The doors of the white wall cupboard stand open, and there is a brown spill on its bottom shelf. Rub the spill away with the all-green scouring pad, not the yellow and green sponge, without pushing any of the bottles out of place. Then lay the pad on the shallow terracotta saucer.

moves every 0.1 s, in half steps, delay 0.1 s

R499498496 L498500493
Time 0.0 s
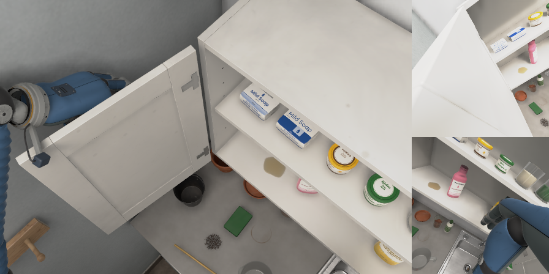C565 R547780264500600500567500574154t526483696i537667699m507668700r478668694e530749135 L424728361500600500433500426154t526517696i537333698m507332700r478331694e369732269

Li499500500m500503500
Li496500500m500531498r500517502
Li493500499m501570477r500566490
Li491500499m503586440r502594454
Lm503563432r504581417
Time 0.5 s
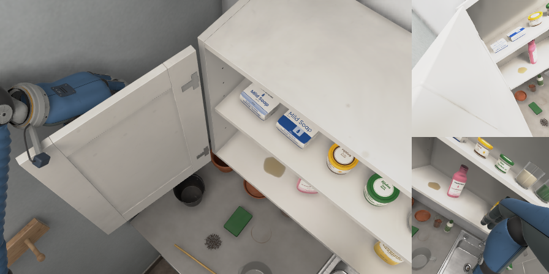C565 R547781264500600500567500574154t526483696i537667699m507668700r478668694e530749135 L424728360500600500433500426142t526517696i533333698m507367696r478356695e369732268

Lm503528451r504538425
hold
Lm500502490r500500488
Lm500500493
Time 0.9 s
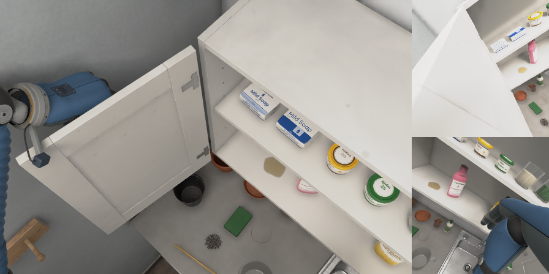C565 R547781264500600500567500574154t526483696i537667699m507668700r478668694e530749135 L424728361500600500433500426110t527518696i527333697m511430627r482435609e369732269

L497496495t500497501i500511502
L489476495506500493500t500489502i500519502
L481448494514498487500t500489502i500518502m500500499
L470412495523498478500t500489500i500513500
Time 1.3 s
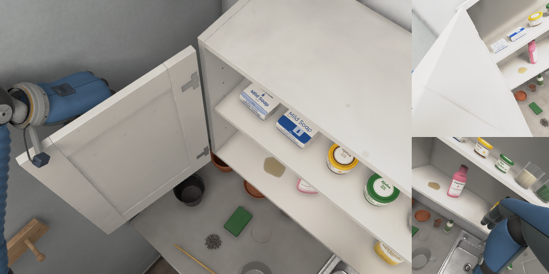C565 R547781264500600500567500574154t526483696i537667699m507668700r478668694e530749135 L424727361500600500433500426101t527514697i527344700m511430620r481436607e368732269

L464384496531498472500t500490500i500512500
L466368501538500470500t500490500i500511500
L475364507542500471500t500488500i500505500
L490366514545502476500t500489500i500505500
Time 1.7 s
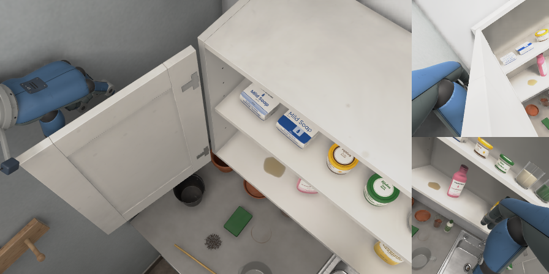C565 R547780263500600500567500574154t526483696i537667699m507668700r478668694e530749134 L419711362513598515435520427078t527499698i527362700m511430620r481436607e361729263

L503370520546502478500t500490500
L514376523549504483500t499500500i500502500
L522382523550504486500t500492500i500510500m500500497r500500497
L536390521551504490500t500497500i500501500m500499500r500500499
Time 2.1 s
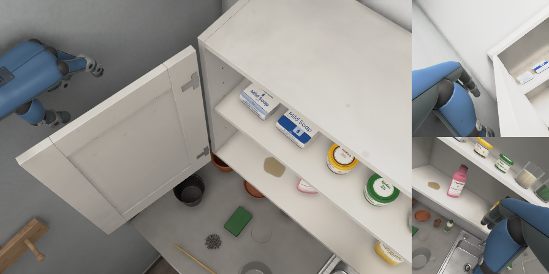C565 R547781264500600500567500574154t526483696i537667699m507668700r478668694e530749135 L420690366525589538438545436065t527488698i527366700m511430620r481436607e358728263

L548394514552504492500i499500500m500500501
L562398508553502497500t500498500r500500502
L570404502552500501500r500500501
L577404487553496505500
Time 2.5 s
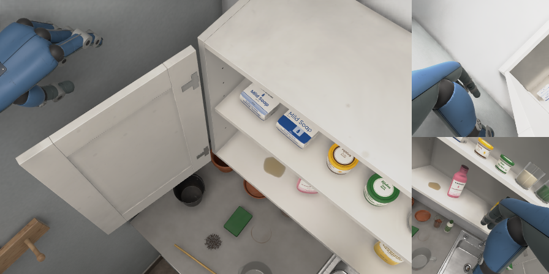C565 R546780264500600500567500574154t526483696i537667699m507668700r478668694e530749135 L426672371529575560438562452060t527485698i526368700m511430620r481436606e361729263

R501498496 L581404472552494507500
L584410450547492510500
L586418427543492510500
L586436413536494513500e576516491
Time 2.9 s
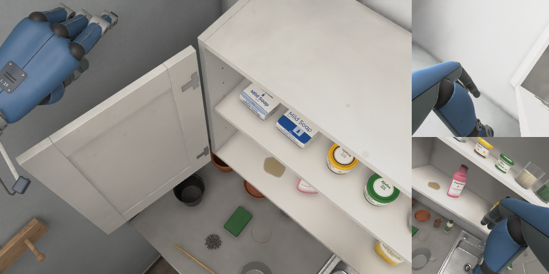C565 R547781264500600500567500574154t526483696i537667699m507668700r478668694e530749135 L439657370524557579436570469059t526483698i526368700m511430620r481436607e370729261

L586456404528496512500e565506465
L588476401519500514500e557504456
L588494399513504514500e550500450
L589508397506508514500e549504460
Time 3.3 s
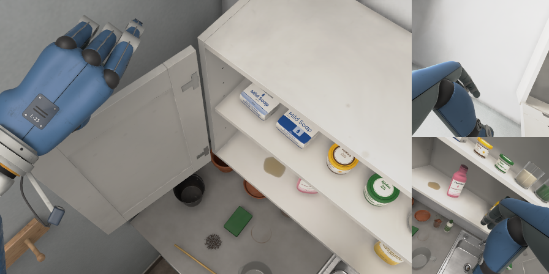C565 R547781263500600500567500574154t526483696i537667699m507668700r478668694e530749135 L453647356517545588431569478059t526483698i526368700m511430620r481436606e380730255

L589524397502512513500e545506461
L583538408496512513500e548514485
L573550421492512514500e543516496
L561558435488512513500e537512494
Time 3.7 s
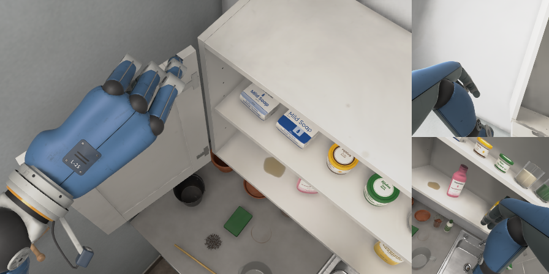C565 R547781263500600500567500574154t526483696i537667699m507668700r478668694e530749135 L469649340518544588425564484059t526483698i526368700m511430620r481436606e387730246

L553578447481510515500e527506479
L548596451476508518500e522504469
L541614454469506520500e521504471
L533624458467506521500e522506481
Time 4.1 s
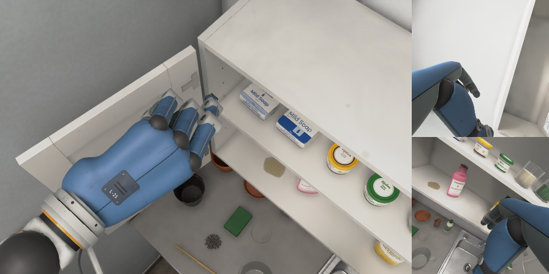C565 R547781263500600500567500574154t526483696i537667699m507668700r478668694e530749135 L481661330518553583419555483059t526483698i526368700m511430620r481436606e391730242

L519632464462502522500
L510636472460500524500
L499636477458498523500
L489636480457496525500
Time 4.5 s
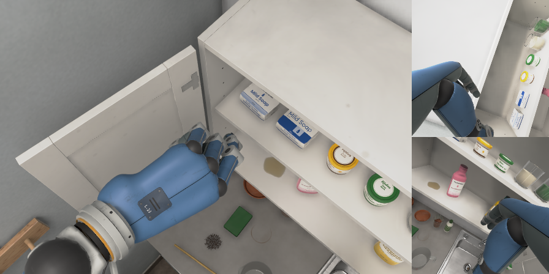C565 R547781263500600500567500574154t526483696i537667699m507668700r478668694e530749135 L486682323512569571412541475059t526483698i526368700m511430620r481436606e393730236

L480634477457496527500
L474628474457494527500
L469622472457492527500
L464616473457492527500
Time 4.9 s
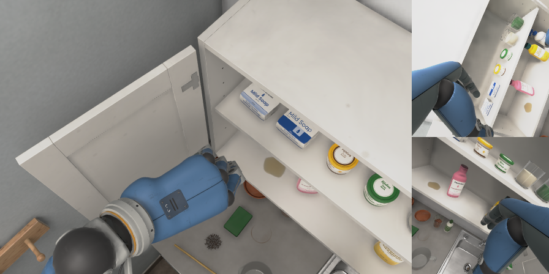C565 R547781263500600500567500574154t526483696i537667699m507668700r478668694e530749135 L485705319500585553409522465059t526483698i526368700m511430620r481436606e394731235

L460604472457492527500
L459590476462492524500
L468562482472494519500
L476536489
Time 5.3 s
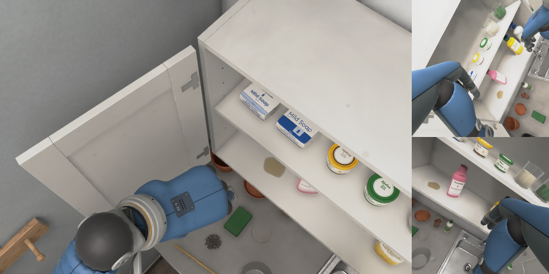C565 R547781263500600500567500574154t526483696i537667699m507668700r478668694e530749135 L479723313485593533409500459059t526483698i526368700m511430620r481436606e396732238

hold
hold
hold
hold
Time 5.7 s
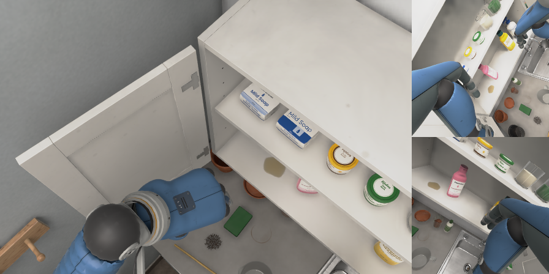C565 R547781263500600500567500574154t526483696i537667699m507668700r478668694e530749135 L477727312480595526410493458059t526483698i526368700m511430620r481436606e397733240

L502532501501498511500
L510566501502496521500
L521604500505494533500
L525624501509492540500
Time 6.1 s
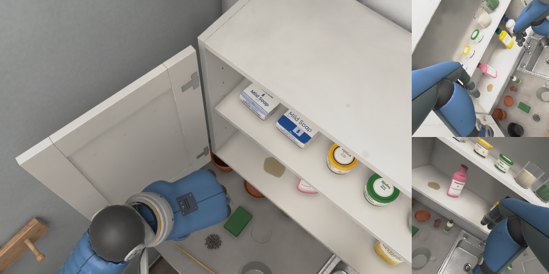C565 R547781263500600500567500574154t526483696i537667699m507668700r478668694e530749135 L477731312476594526410489457059t526483698i526368700m511430620r481436606e399734240

L525634501510494543500
L520638504514494546500e562536468
L514640508514498544500e548530479
L511640512517500542500e538524490
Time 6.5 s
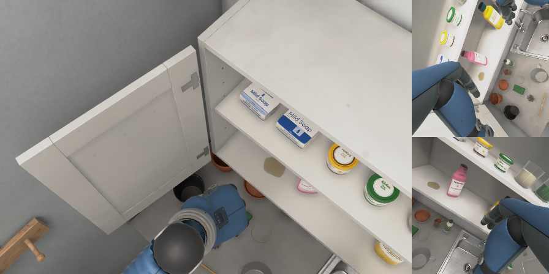C565 R548781263500600500567500574154t526483696i537667699m507668700r478668694e530749135 L481752312454584528417471453059t526483698i526368700m511430620r481436606e409738231

L510640515515504540500e534522499
L511638518516506538500e531520509
L512638522515510534500e525518520
L514636525516512530500e521518533
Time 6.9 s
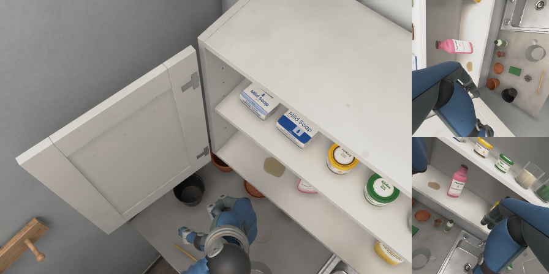C565 R547781263500600500567500574154t526483696i537667699m507668700r478668694e530749135 L482774316435568534427455449059t526483698i526368700m511430620r481436606e413741228

L514636529514516525500e516516546
L514634531512518522500e513516562
L513632533509520517500e509516576
L513632535508522515500e507518590
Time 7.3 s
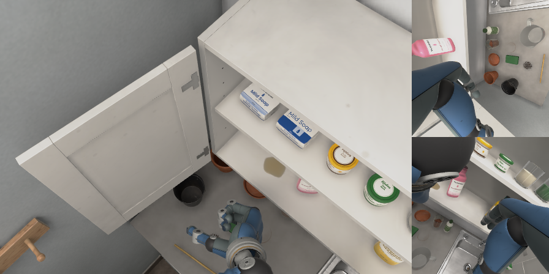C565 R547781263500600500567500574154t526483696i537667699m507668700r478668694e530749135 L484796321427552543432447449059t526483698i526368700m511430620r481436606e415742232

L516630536505522510500e508522586
L519628535503524505500e515526571
L521626533499524502500e520528554
L522626531498526499500
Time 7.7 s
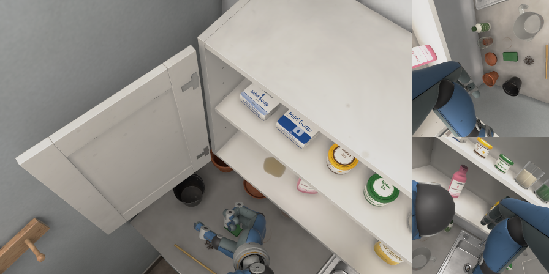C565 R547781263500600500567500574154t526483696i537667699m507668700r478668694e530749135 L488817328428544554432443454059t526483698i526368700m511430620r481436606e415744243

L523626530495526496500
L525624530494528492500
L525624530491528489500
L525622530489528486500e508526557
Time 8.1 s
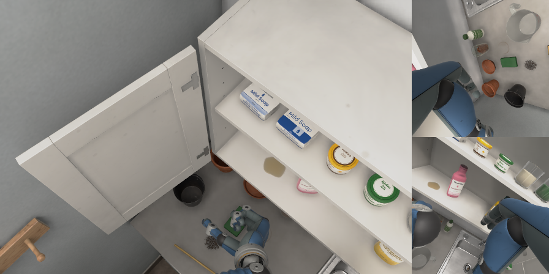C565 R547781263500600500567500574154t526483696i537667699m507668700r478668694e530749135 L492838334435544562427442464059t526483698i526368700m511430620r481436606e418748248

L526622526488526484500e507528562
L526622524487526481500
L529622523485528479500
L529620521484528477500
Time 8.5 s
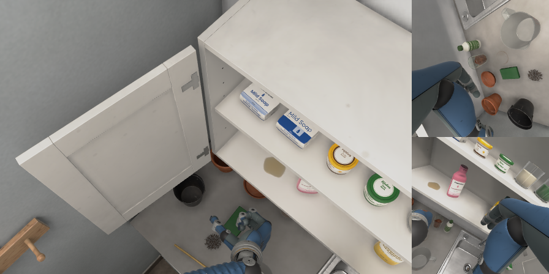C565 R547781263500600500567500574154t526483696i537667699m507668700r478668694e530749135 L498859339447551568419446478059t526483698i526368700m511430620r481436606e419751255

L527620521481528473500
L527620522481528472500e501540573
L524620524480530469500
L521618527480530467500
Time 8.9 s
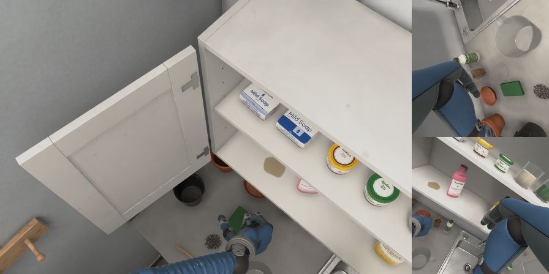C565 R547781263500600500567500574154t526483696i537667699m507668700r478668694e530749134 L504880343464563569411455495059t526483698i526368700m511430620r481436606e419755264

L514606525482528470500
L506594521485524473500
L501582519486524475500e590566443
L494586519489526474500e582580468
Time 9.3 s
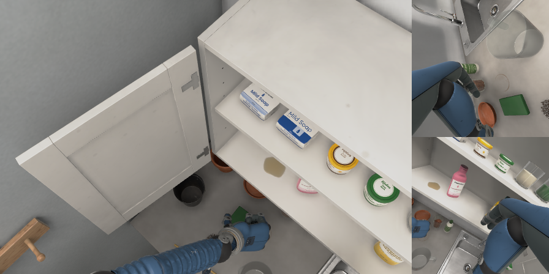C565 R547781264500600500567500574154t526483696i537667699m507668700r478668694e530749134 L509900348486574566405471513059t526483698i526368700m511430620r481436606e423761267

L489592530490528470500e543586544
L474602540494530469500e502586615
L461606549497530468500e479590644
L452592542500526473500e474584632
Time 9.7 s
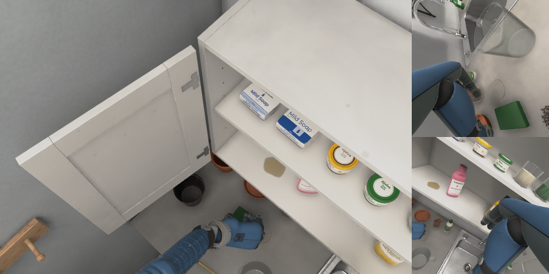C565 R548781263500600500567500574154t526483696i537667699m507668700r478668694e530749134 L510915351508579561405487529059t526483698i526368700m511430620r481436606e432772267

L456572531500522479500e478576602
L469542514501514488500
hold
hold
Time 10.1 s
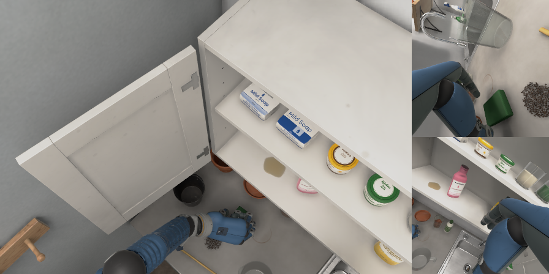C565 R547781264500600500567500574154t526483696i537667699m507668700r478668694e530749134 L504929357527577558410500543059t526483698i526368700m511430620r481436607e428782284

hold
hold
hold
hold
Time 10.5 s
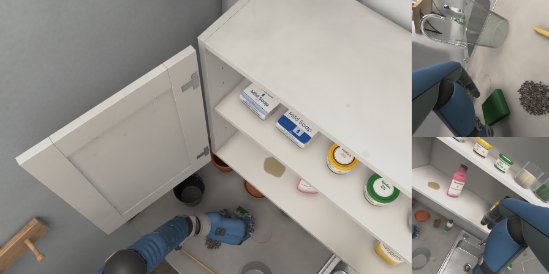C565 R547781263500600500567500574154t526483696i537667699m507668700r478668694e530749134 L504929357528576558410500543059t526483698i526368700m511430620r481436606e428783285

hold
L494494498
hold
hold
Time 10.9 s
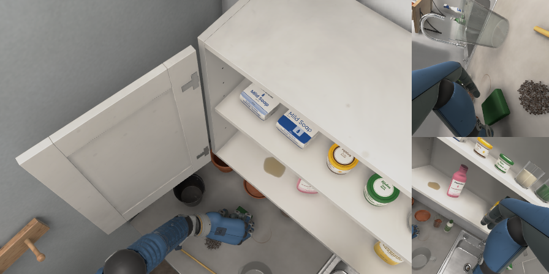C565 R547781263500600500567500574154t526483696i537667699m507668700r478668694e530749134 L503929357528576558410500543059t526483698i526368700m511430620r481436606e428783285

hold
hold
L496500499
L497504497
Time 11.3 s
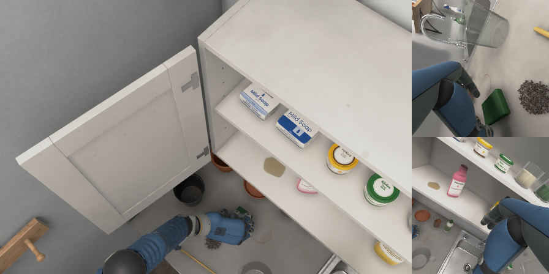C565 R547781263500600500567500574154t526483696i537667699m507668700r478668694e530749134 L503929357528576558410500543059t526483698i526368700m511430620r481436606e428783285

L495508496
L495512496
L494512498
L496512499
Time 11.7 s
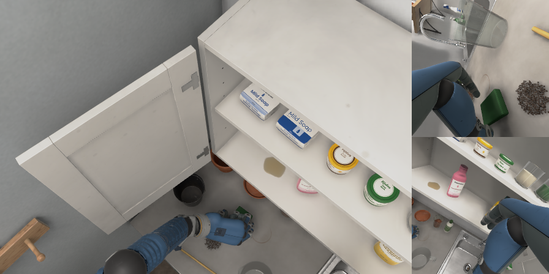C565 R547781263500600500567500574154t526483696i537667699m507668700r478668694e530749134 L503931356528576558410500543059t526483698i526368700m511430620r481436606e428784285

L496510499
L496512499
L496512499
L496512499
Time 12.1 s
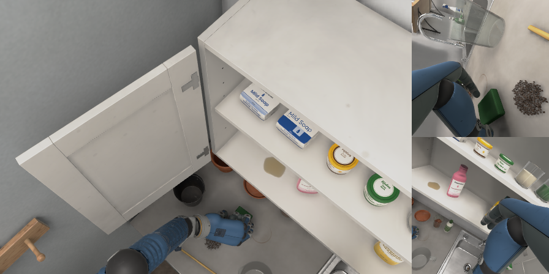C565 R547781263500600500567500574154t526483696i537667699m507668700r478668694e530749134 L503933356527576558410500543059t526483698i526368700m511430620r481436606e429786286

L496512499
L497512497
L499512498
L499512498
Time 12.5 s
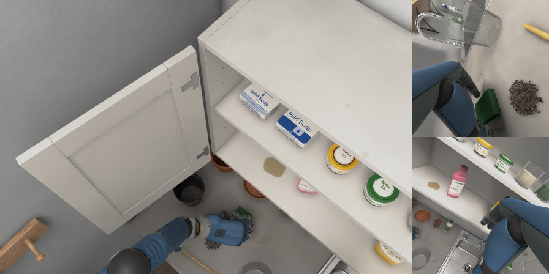C565 R547781263500600500567500574154t526483696i537667699m507668700r478668694e530749134 L502936356527576558410500543059t526483698i526368700m511430620r481436606e429788286

L498512499
L496512499
L496512499
L496512499
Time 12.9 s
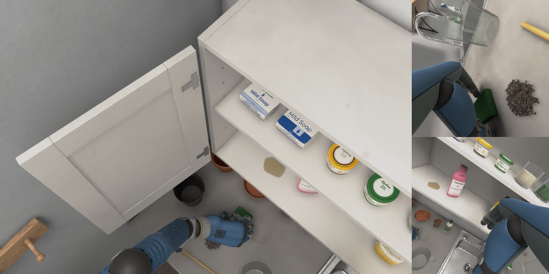C565 R547781263500600500567500574154t526483696i537667699m507668700r478668694e530749134 L503938356528576558410500543059t526483698i526368700m511430620r481436606e430790287

L496496499
Lt502500500
Li501499500
hold
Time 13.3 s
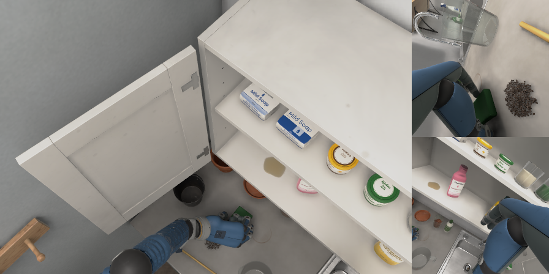C565 R547781263500600500567500574154t526483696i537667699m507668700r478668694e530749134 L503938356527576559410500543059t526483698i526368700m511430620r481436606e430790287

hold
hold
L496494499t501493500i500508500
L496490499t500488500i500512500
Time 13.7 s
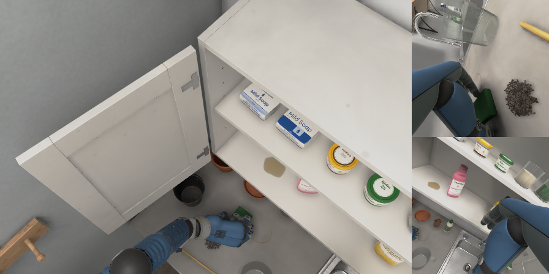C565 R547781263500600500567500574154t526483696i537667699m507668700r478668694e530749134 L503938356527576559410499543059t526483698i526367700m511430620r481436606e430790287

Li500512500
Lt500490500i501512500
Lt500491500i501512500
Lt500491500i501511500
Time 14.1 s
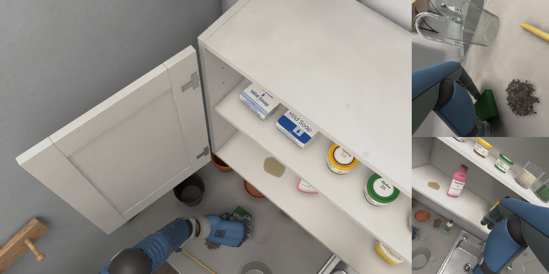C565 R547781263500600500567500574154t526483696i537667699m507668700r478668694e530749134 L503937356528576558410500543042t526472698i527379700m511430620r481436606e430789287

Lt500491500i500506500
Li500505500
Lt500495499i500505499m500500499
L497494497t501494499i501508499m500500495r500499496
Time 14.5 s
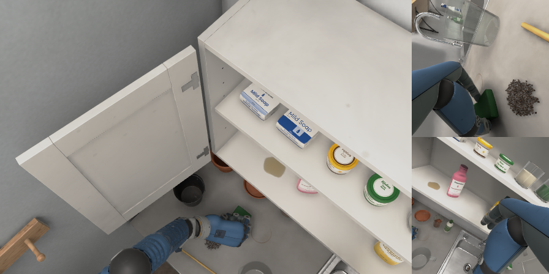C565 R547781263500600500567500574154t526483696i537667699m507668700r478668694e530749134 L503937356528576558410500543032t526465699i527385700m511430620r481436606e430789287

L498474493498502501500m500501495r500500495
L498448487m500501495r500500495
L497412480497502503500t500495499i500505499m500500495r500500495
L498386472497504503500m500500495r500499496
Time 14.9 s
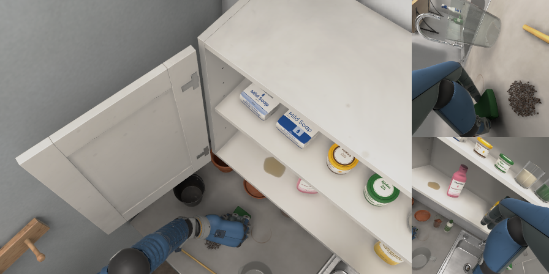C565 R547781263500600500567500574154t526483696i537667699m507668700r478668694e530749134 L502935356528577558410500544028t527463698i528389700m511431615r481435602e429787286

L495368467496504505500m500499496r500499496
L494360465496504505500m500499497r500499498
L491358466496504505500
L490358464494504505500r500499499
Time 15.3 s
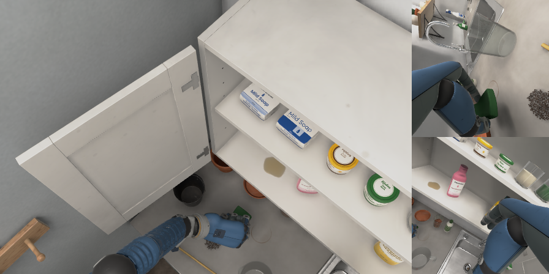C565 R547781263500600500567500574154t526483696i537667699m507668700r478668694e530749134 L502915351527578557411498545026t527462698i527390700m511430609r481434597e423770279

L487358465494504505500
L487358467494502505500
L487356467496502505500
L486356469497502503500
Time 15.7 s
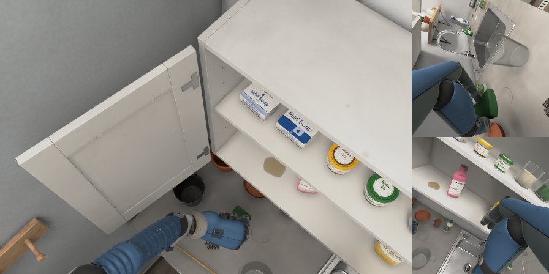C565 R547781263500600500567500574154t526483696i537667699m507668700r478668694e530749134 L501892345527579555412497547027t527462698i527390700m511429608r481433596e413754270

L488354471497502503500
L487356473497502503500
L486356477497502503500
L488356478e479466431
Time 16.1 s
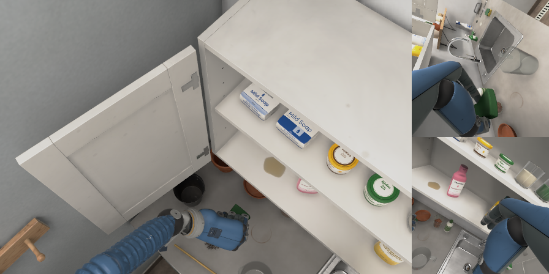C565 R547781263500600500567500574154t526483696i537667699m507668700r478668694e530749135 L499869340526580554413496548027t527462698i527390700m511429608r481433596e404742258

L491354483e472470446
L494354486498500501500e479476450
L494354492e494484450
L499354498e492488464
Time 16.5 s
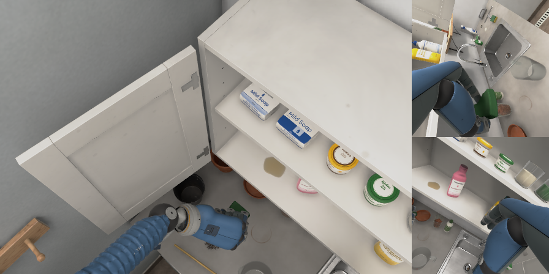C565 R547781263500600500567500574154t526483696i537667699m507668700r478668694e530749135 L498846336526581553413496549027t527462698i527390700m511429608r481433596e398734245

L503354505e488492484
L511356514e494498498
L519360527e514508510
L532368541502498499500e530518525
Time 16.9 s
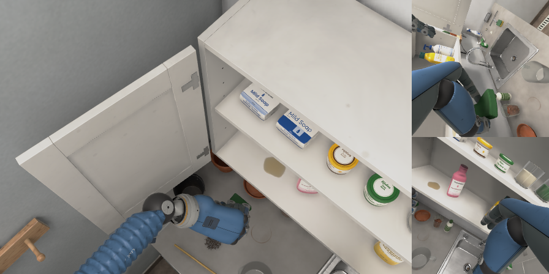C565 R547781263500600500567500574154t526483696i537667699m507668700r478668694e530749135 L499823336525582552413495549027t527462698i527390700m511429608r481433596e395732239

L551390559504498495500
L567416576504496493500
L582458591505496491500
L588494599507496492500
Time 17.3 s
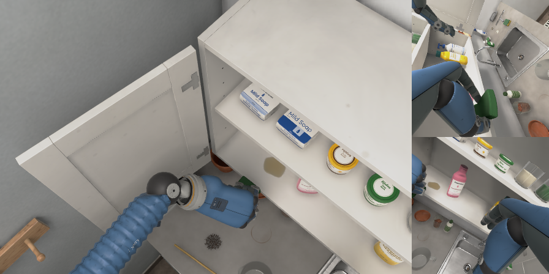C565 R547781263500600500567500574154t526483696i537667699m507668700r478668694e530749135 L506803345525581552413496549027t527462698i527390700m511429608r481433596e400735244

L586530596507494490500
L579550586510494488500e556574592
L562554566
L545546546510496488500
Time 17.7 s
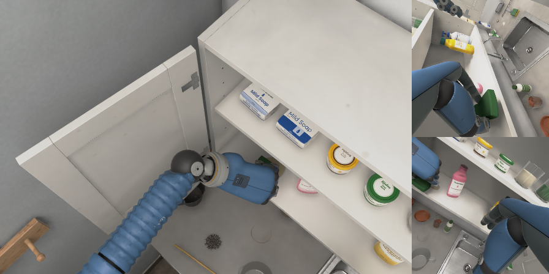C565 R548781264500600500567500574154t526483696i537667699m507668700r478668694e530749134 L521805361526580554411497546027t527462698i527390700m511429608r481433596e410746258

L524528526
hold
hold
L496498501
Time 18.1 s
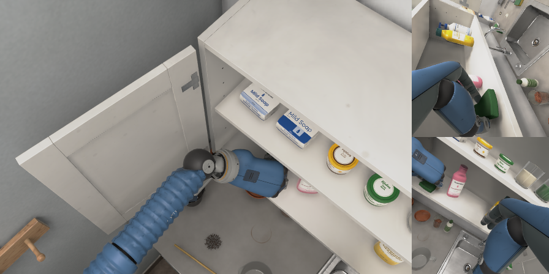C565 R547781263500600500567500574154t526483696i537667699m507668700r478668694e530749134 L527812367528577557410499544027t527462698i527390700m511429608r481433596e413750263

hold
hold
hold
hold
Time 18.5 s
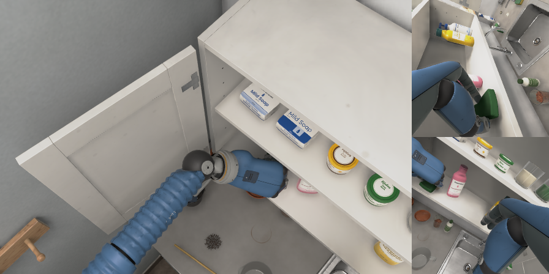C565 R547781263500600500567500574154t526483696i537667699m507668700r478668694e530749134 L528812367528576558410500544027t527462698i527390700m511429608r481433596e413750263

hold
hold
L494500500
L494504505
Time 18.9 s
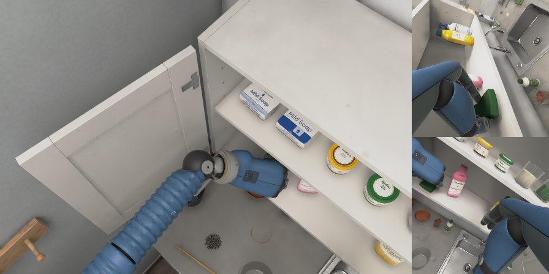C565 R547781263500600500567500574154t526483696i537667699m507668700r478668694e530749134 L528812367528576558410500544027t527462698i527390700m511429608r481433596e413750263

L494510505
L494512505
L496512501
L494512498
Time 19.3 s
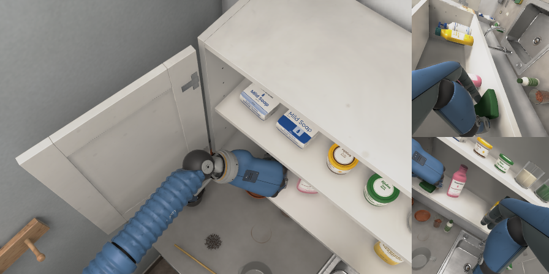C565 R547781263500600500567500574154t526483696i537667699m507668700r478668694e530749134 L527813368528576558410500544027t527462698i527390700m511429608r481433596e413750264

L494510498
L494512498
L496512499
L496514499
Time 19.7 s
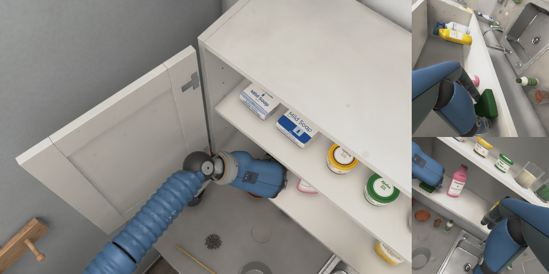C565 R547781263500600500567500574154t526483696i537667699m507668700r478668694e530749134 L527815368529576558410500544027t526462698i527390700m511429608r481433596e413750264

L496516501
L496498501
hold
hold
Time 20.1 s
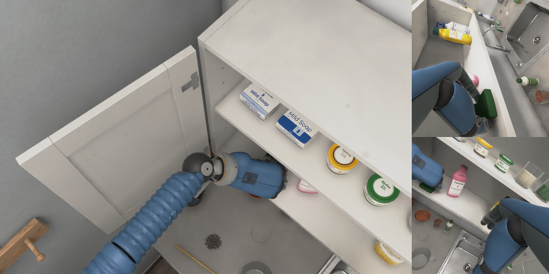C565 R547781263500600500567500574154t526483696i537667699m507668700r478668694e530749135 L527816368529576558410500544027t526462698i527390700m511429608r481433596e413750264

hold
L494498498
hold
R494496498 L494498507500496500500
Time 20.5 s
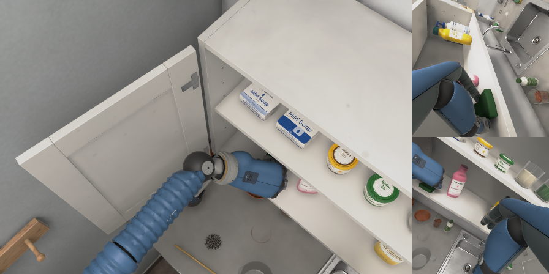C565 R547781263500600500567500574154t526483696i537667699m507668700r478668694e530749134 L528816368529576558410500544027t526462698i527390700m511429608r481433596e413751264

L493496523500488500500
L493496538500480500500
L494496548500476500500
L494496534
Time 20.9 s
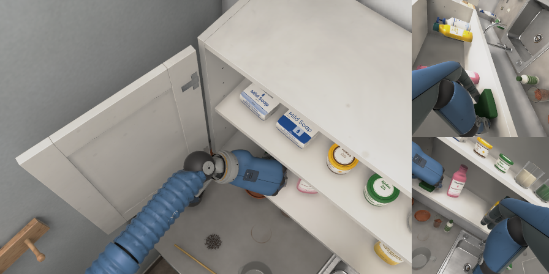C565 R547781263500600500567500574154t526483696i537667699m507668700r478668694e530749134 L527816371525577559408500540027t526462698i527390700m511429608r481433596e415752264

L496496501501498498500
L497496462502516499500
L498496429502532499500
L499496418500536500500
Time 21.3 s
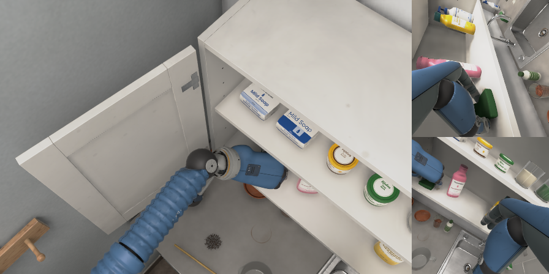C565 R547781264500600500567500574154t526483696i537667699m507668700r478668694e530749134 L527816374523577560407500536027t526462698i527390700m511429608r481433596e416753264

L499496425500534500500
L498498458
L497498497498504499500e506520529
L495500538496484501500e523532530
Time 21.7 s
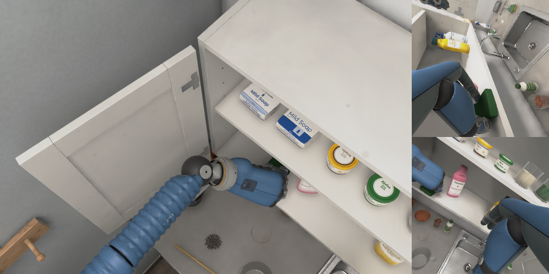C565 R547780263500600500567500574154t526483696i537667699m507668700r478668694e530749134 L528815361534576556415499552027t526462698i527390700m511429608r481433596e411748262

L492500571496470501500
L489498580498464499500
L489498572501466498500
L492498550502476499500
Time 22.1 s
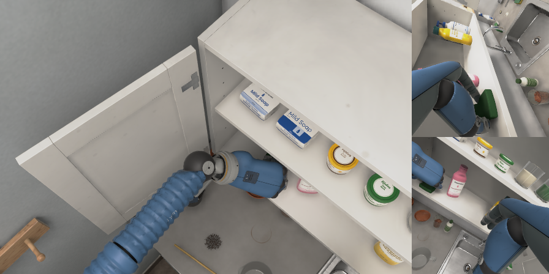C565 R547781263500600500567500574154t526483696i537667699m507668700r478668694e530749134 L527816370526577558409500542027t526462698i527390700m511429608r481433596e414752264

hold
hold
hold
hold
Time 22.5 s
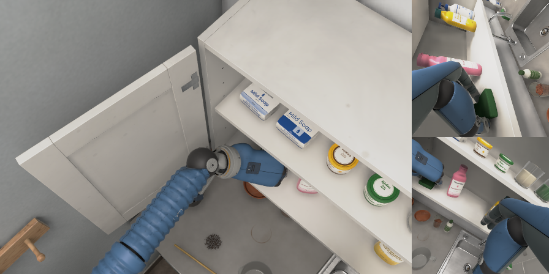C565 R547781263500600500567500574154t526483696i537667699m507668700r478668694e530749134 L527816376520577560405500532027t526462698i527390700m511429608r481433596e417754264

L496496486500506500500
L497498468500514500500
L499498439500528500500
L499498418500536500500
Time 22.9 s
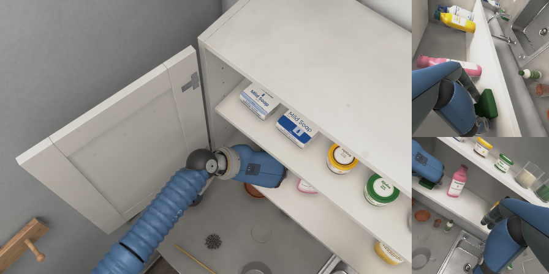C565 R547781263500600500567500574154t526483696i537667699m507668700r478668694e530749134 L527816375522577560406500534027t526462698i527390700m511429608r481433596e416753264

L499496418500536500500
L498496437498528499500
L496498478498512499500
L497500518496494501500
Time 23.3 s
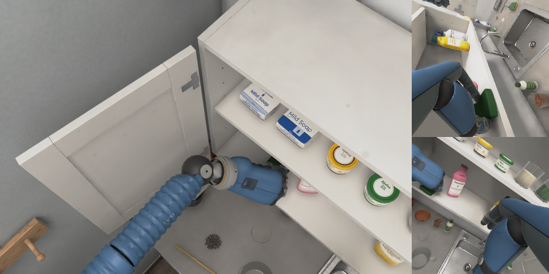C565 R547781263500600500567500574154t526483696i537667699m507668700r478668694e530749134 L528815362533576557414499551027t526462698i527390700m511429608r481433596e411748262

L494500557496476501500e531540528
L491500579498464501500e540546526
L492498577500464500500e539546522
L490496562502472499500e536542519
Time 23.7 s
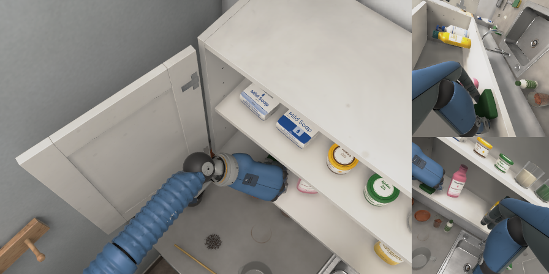C565 R547781263500600500567500574154t526483696i537667699m507668700r478668694e530749134 L528816368528577557410500544027t526462698i527390700m511429608r481433596e414751264

L493496523503488497500
L494496486503506497500
L497496445502524499500
L498496422502534501500
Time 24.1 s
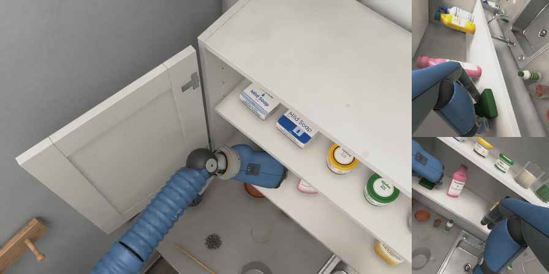C565 R547781263500600500567500574154t526483696i537667699m507668700r478668694e530749134 L527816374522577560406500535027t526462698i527390700m511429608r481433596e416753264

L500498421500536500500
L498492435500530500500
L487472450498520501500
L474448459498514501500
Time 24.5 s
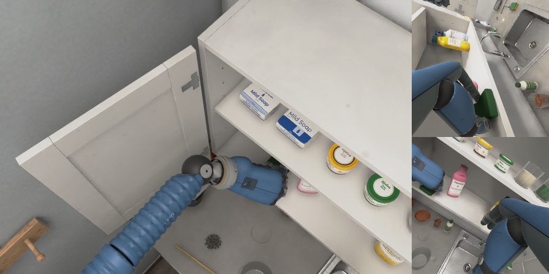C565 R547780263500600500567500574154t526483696i537667699m507668700r478668694e530749134 L528815362533576556414499552027t526462698i527390700m511429608r481433596e411749262

L452438450496510501500e469472487
L433442437498508499500e454458472
L418460424498506499500e444450456
L414476416498506501500e444452448
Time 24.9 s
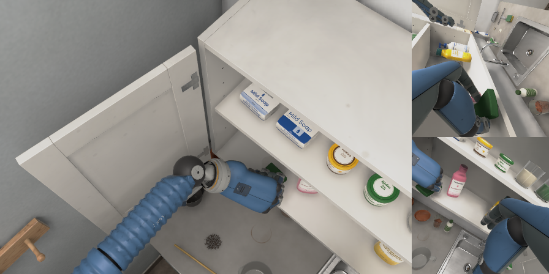C565 R548781263500600500567500574154t526483696i537667699m507668700r478668694e530749134 L523808354537576553418500558027t526462698i527390700m511429608r481433596e405742258

L414488416e446456449
L418496418497506503500e450462450
L424500426e455470455
L434502435497504503500
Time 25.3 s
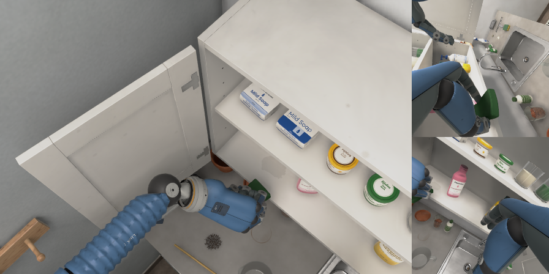C565 R547780263500600500567500574154t526483696i537667699m507668700r478668694e530749134 L510805339539575553420500560027t526462698i527390700m511429608r481433596e392732245

L454500457
hold
hold
hold
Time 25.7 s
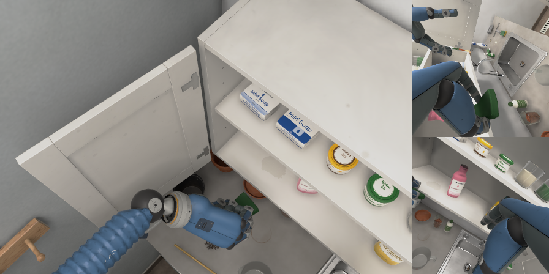C565 R547781263500600500567500574154t526483696i537667699m507668700r478668694e530749135 L502805330540575552421500561027t526462698i527390700m511429608r481433596e385728238

hold
hold
hold
L497524503498496501500
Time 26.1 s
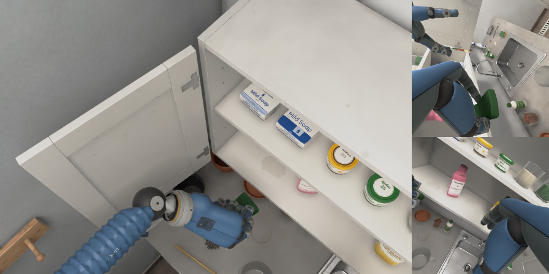C565 R548781264500600500567500574154t526483696i537667699m507668700r478668694e530749135 L502806331539577551421500561027t526462698i527390700m511429608r481433596e386728238

L505560512497494503500
L511600518496488507500
L516622523496486507500e554530543
L514632525496482505500e554532545
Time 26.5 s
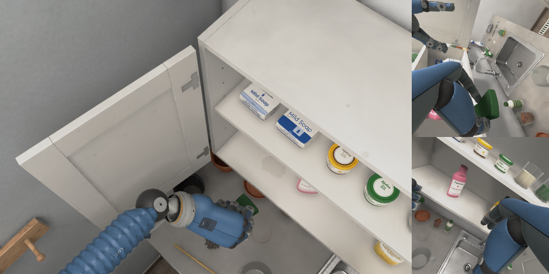C565 R547780263500600500567500574154t526483696i537667699m507668700r478668694e530749135 L503813332536578551419499559027t526462698i527390700m511429608r481433596e389730240

L509632526497482503500e549534552
L506632529497480503500e551538554
L505630533497480503500
L505630539497478503500
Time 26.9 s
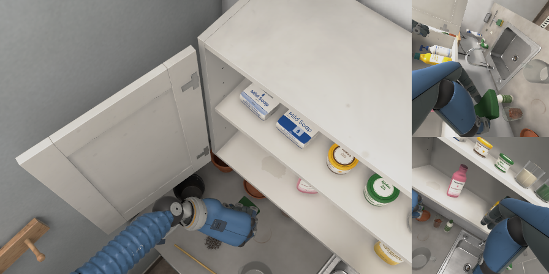C565 R547781263500600500567500574154t526483696i537667699m507668700r478668694e530749135 L505836337528581552414498550027t526462698i527390700m511429608r481433596e396734246

L507628546499478502500
L509624555499476502500
L509620563500474500500e548564585
L510616572500474500500e546570591
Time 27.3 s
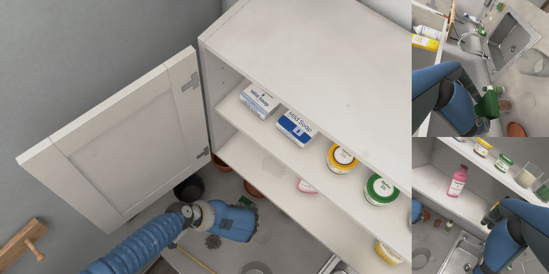C565 R547781263500600500567500574154t526483696i537667699m507668700r478668694e530749134 L507858344519582554408496539027t526462698i527390700m511429608r481433596e405741255

L513612577501474498500e543576594
L515606584502474499500e548586591
L520600587503476497500e547592589
L525596591503476497500
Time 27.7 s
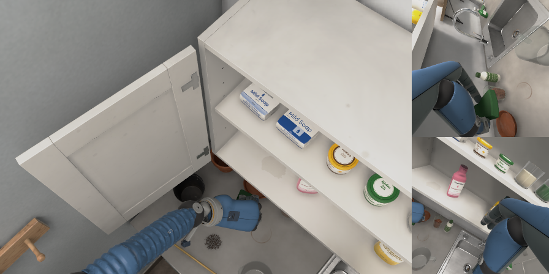C565 R547781263500600500567500574154t526483696i537667699m507668700r478668694e530749134 L509877357510583555403495524027t526462698i527390700m511429608r481433596e412752268

L529594594506478495500
L533592595506482495500
L537592594508484494500
L539592593510488495500
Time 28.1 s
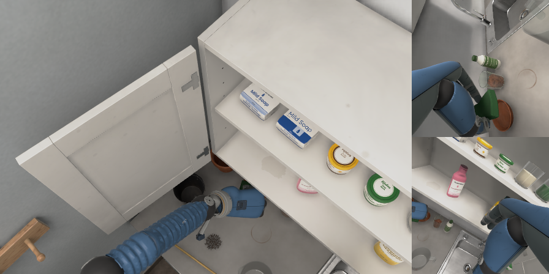C565 R547781263500600500567500574154t526483696i537667699m507668700r478668694e530749134 L513894372502583556401495511027t526462698i527390700m511429608r481433596e420767279

L543592588510492493500
L545592582512496493500
L544588578513500491500
L538576563511504491500
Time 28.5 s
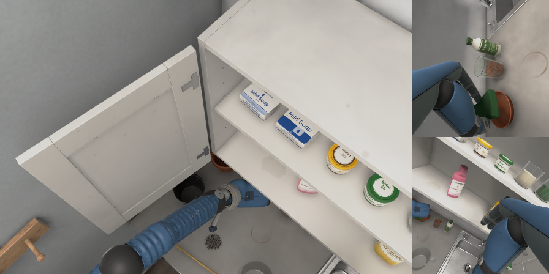C565 R547781263500600500567500574154t526483696i537667699m507668700r478668694e530749134 L519910386500581559400496504027t526462698i527390700m511429608r481433596e426786289

L527558550510506493500
L516532532
hold
hold
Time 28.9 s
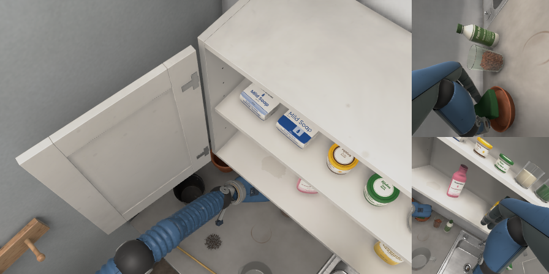C565 R547781263500600500567500574154t526483696i537667699m507668700r478668694e530749134 L525922396502578563400498506027t526462698i527390700m511429608r481433596e429802294

hold
hold
hold
L493514494
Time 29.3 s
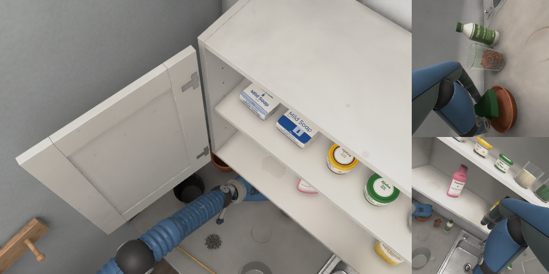C565 R547781263500600500567500574154t526483696i537667699m507668700r478668694e530749134 L526922397503577564400499507027t526462698i527390700m511429608r481433596e429804295

L496528493
L494542492501500498500
L494544492
L492538493
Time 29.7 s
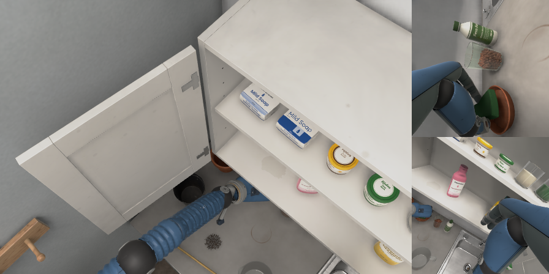C565 R547781263500600500567500574154t526483696i537667699m507668700r478668694e530749134 L526926397503577564400499507027t526462698i527390700m511429608r481433596e430807295

L493526494
L492516491
hold
L492500491
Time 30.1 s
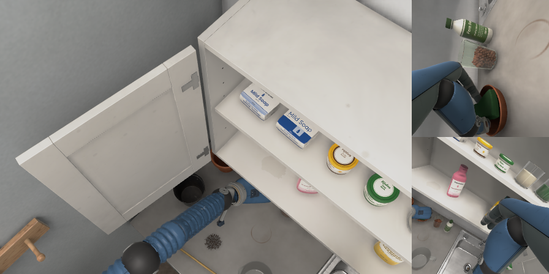C565 R547781263500600500567500574154t526483696i537667699m507668700r478668694e530749134 L527932397504577564400500507027t526462698i527390700m511429608r481433596e432811295

hold
hold
hold
Lt500498500i500502500m500500501r500500501
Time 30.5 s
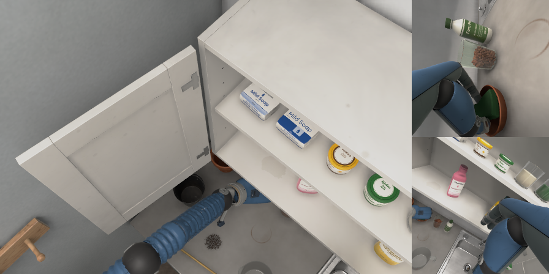C565 R547781263500600500567500574154t526483696i537667699m507668700r478668694e530749134 L527932397504577564400500507027t526462698i527390700m511429608r481433596e432812295

Lt500505500i500495500m500500503r500501505
Lt500512500i499487500m500498506r500501508
Lt500513500i499486500m500497506r500501508
Lt500511500i499488500m500500503r500501506
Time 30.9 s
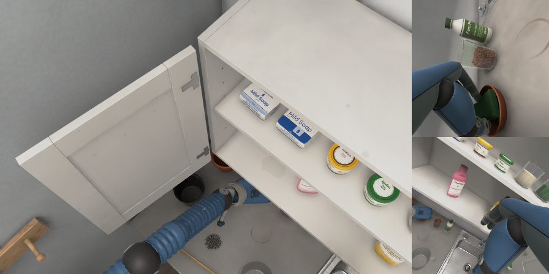C565 R547781263500600500567500574154t526483696i537667699m507668700r478668694e530749134 L527932397504577564400500507036t526468698i527383700m511429611r481434601e432812295

Lt500506500i500494500m500500503
Lt500502500i500498500m500503505
Li500501500
Lt500499500
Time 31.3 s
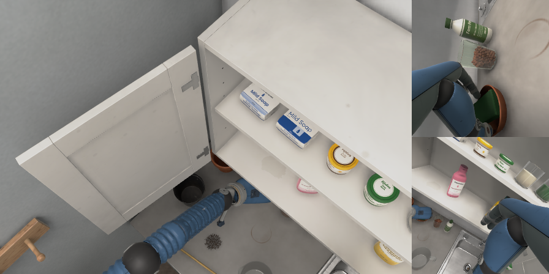C565 R547781263500600500567500574154t526483696i537667699m507668700r478668694e530749134 L527932397504577564400500507052t526478698i526372700m511429617r481435607e432812295

hold
hold
hold
hold
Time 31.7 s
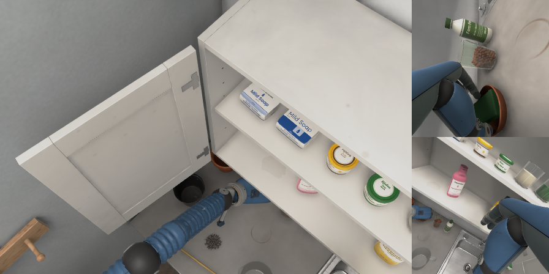C565 R547781263500600500567500574154t526483696i537667699m507668700r478668694e530749134 L527932397504577564400500507050t526477698i526373700m511430620r481435607e432812295

hold
L491488489
L489468488
L484436483
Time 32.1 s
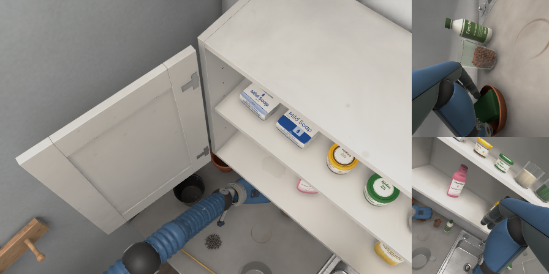C565 R547781263500600500567500574154t526483696i537667699m507668700r478668694e530749134 L527932397504577564400500507050t526477698i526373700m511430620r481435607e432812295

L476408476
L462396460
L444396442
L426414424
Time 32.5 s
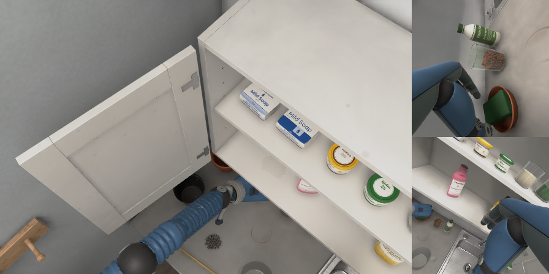C565 R547781263500600500567500574154t526483696i537667699m507668700r478668694e530749134 L525919396505576565400501507050t526477698i526373700m511430620r481435607e431800292

L412434410e501400425
L403460403e486408442
L403476405e468416466
L413488414496498505500e455428491
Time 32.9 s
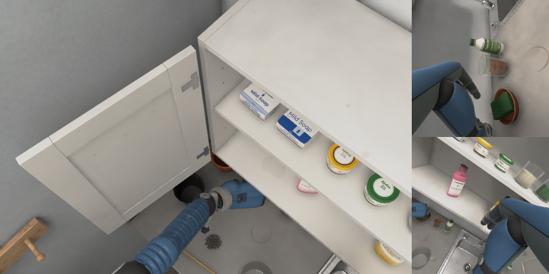C565 R547781263500600500567501574154t526483696i537667699m507668700r478668694e530749134 L513904384507575565400502508050t526477698i526373700m511430620r481435607e433780275

L427496429e454444507
L448502449e461464518
L471502471
hold
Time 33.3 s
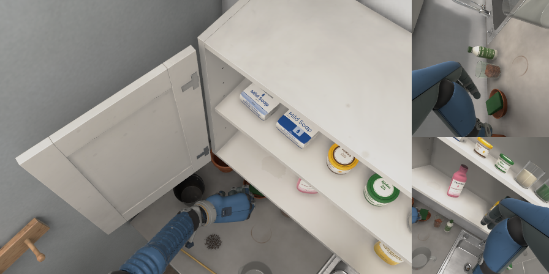C565 R547781263500600500567500574154t526483696i537667699m507668700r478668694e530749135 L501902372506575566400502507050t526477698i526373700m511430620r481435607e428769270

hold
hold
hold
hold
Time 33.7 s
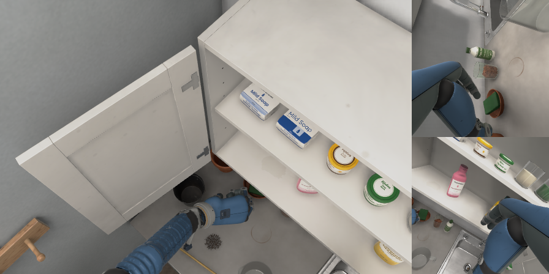C565 R547781263500600500567500574154t526483696i537667699m507668700r478668694e530749134 L500903371504576565400500507050t526477698i526373700m511430620r481435607e426767271

hold
L497498495
hold
L499498496
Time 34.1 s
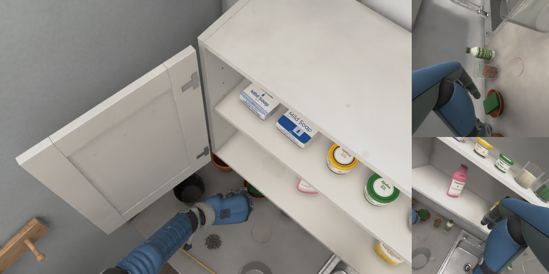C565 R547781263500600500567500574154t526483696i537667699m507668700r478668694e530749134 L499903370504576564400500507050t526477698i526373700m511430620r481435607e426767271

hold
hold
hold
hold
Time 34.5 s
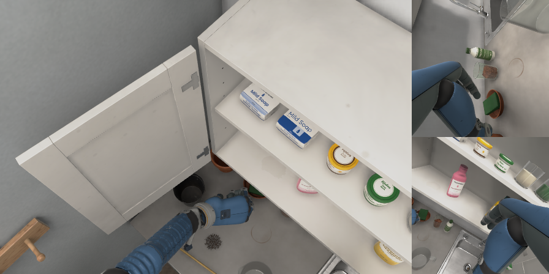C565 R547781263500600500567500574154t526483696i537667699m507668700r478668694e530749134 L500903370504577564400500507050t526477698i526373700m511430620r481435607e426767271

hold
hold
hold
hold
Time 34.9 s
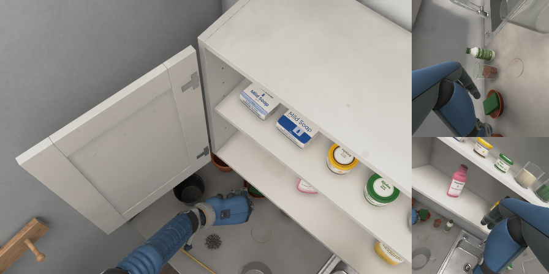C565 R547781263500600500567500574154t526483696i537667699m507668700r478668694e530749134 L500903370504577564400500507050t526477698i526373700m511430620r481435607e426767271

hold
hold
hold
hold
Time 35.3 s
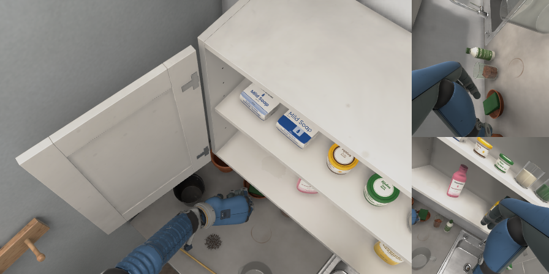C565 R547781263500600500567500574154t526483696i537667699m507668700r478668694e530749134 L500903370504577564400500507050t526477698i526373700m511430620r481435607e426767271

hold
hold
hold
hold
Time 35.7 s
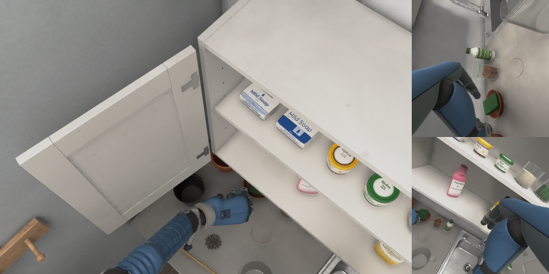C565 R547781263500600500567500574154t526483696i537667699m507668700r478668694e530749134 L500903370504577564400500507050t526477698i526373700m511430620r481435607e426767271

done
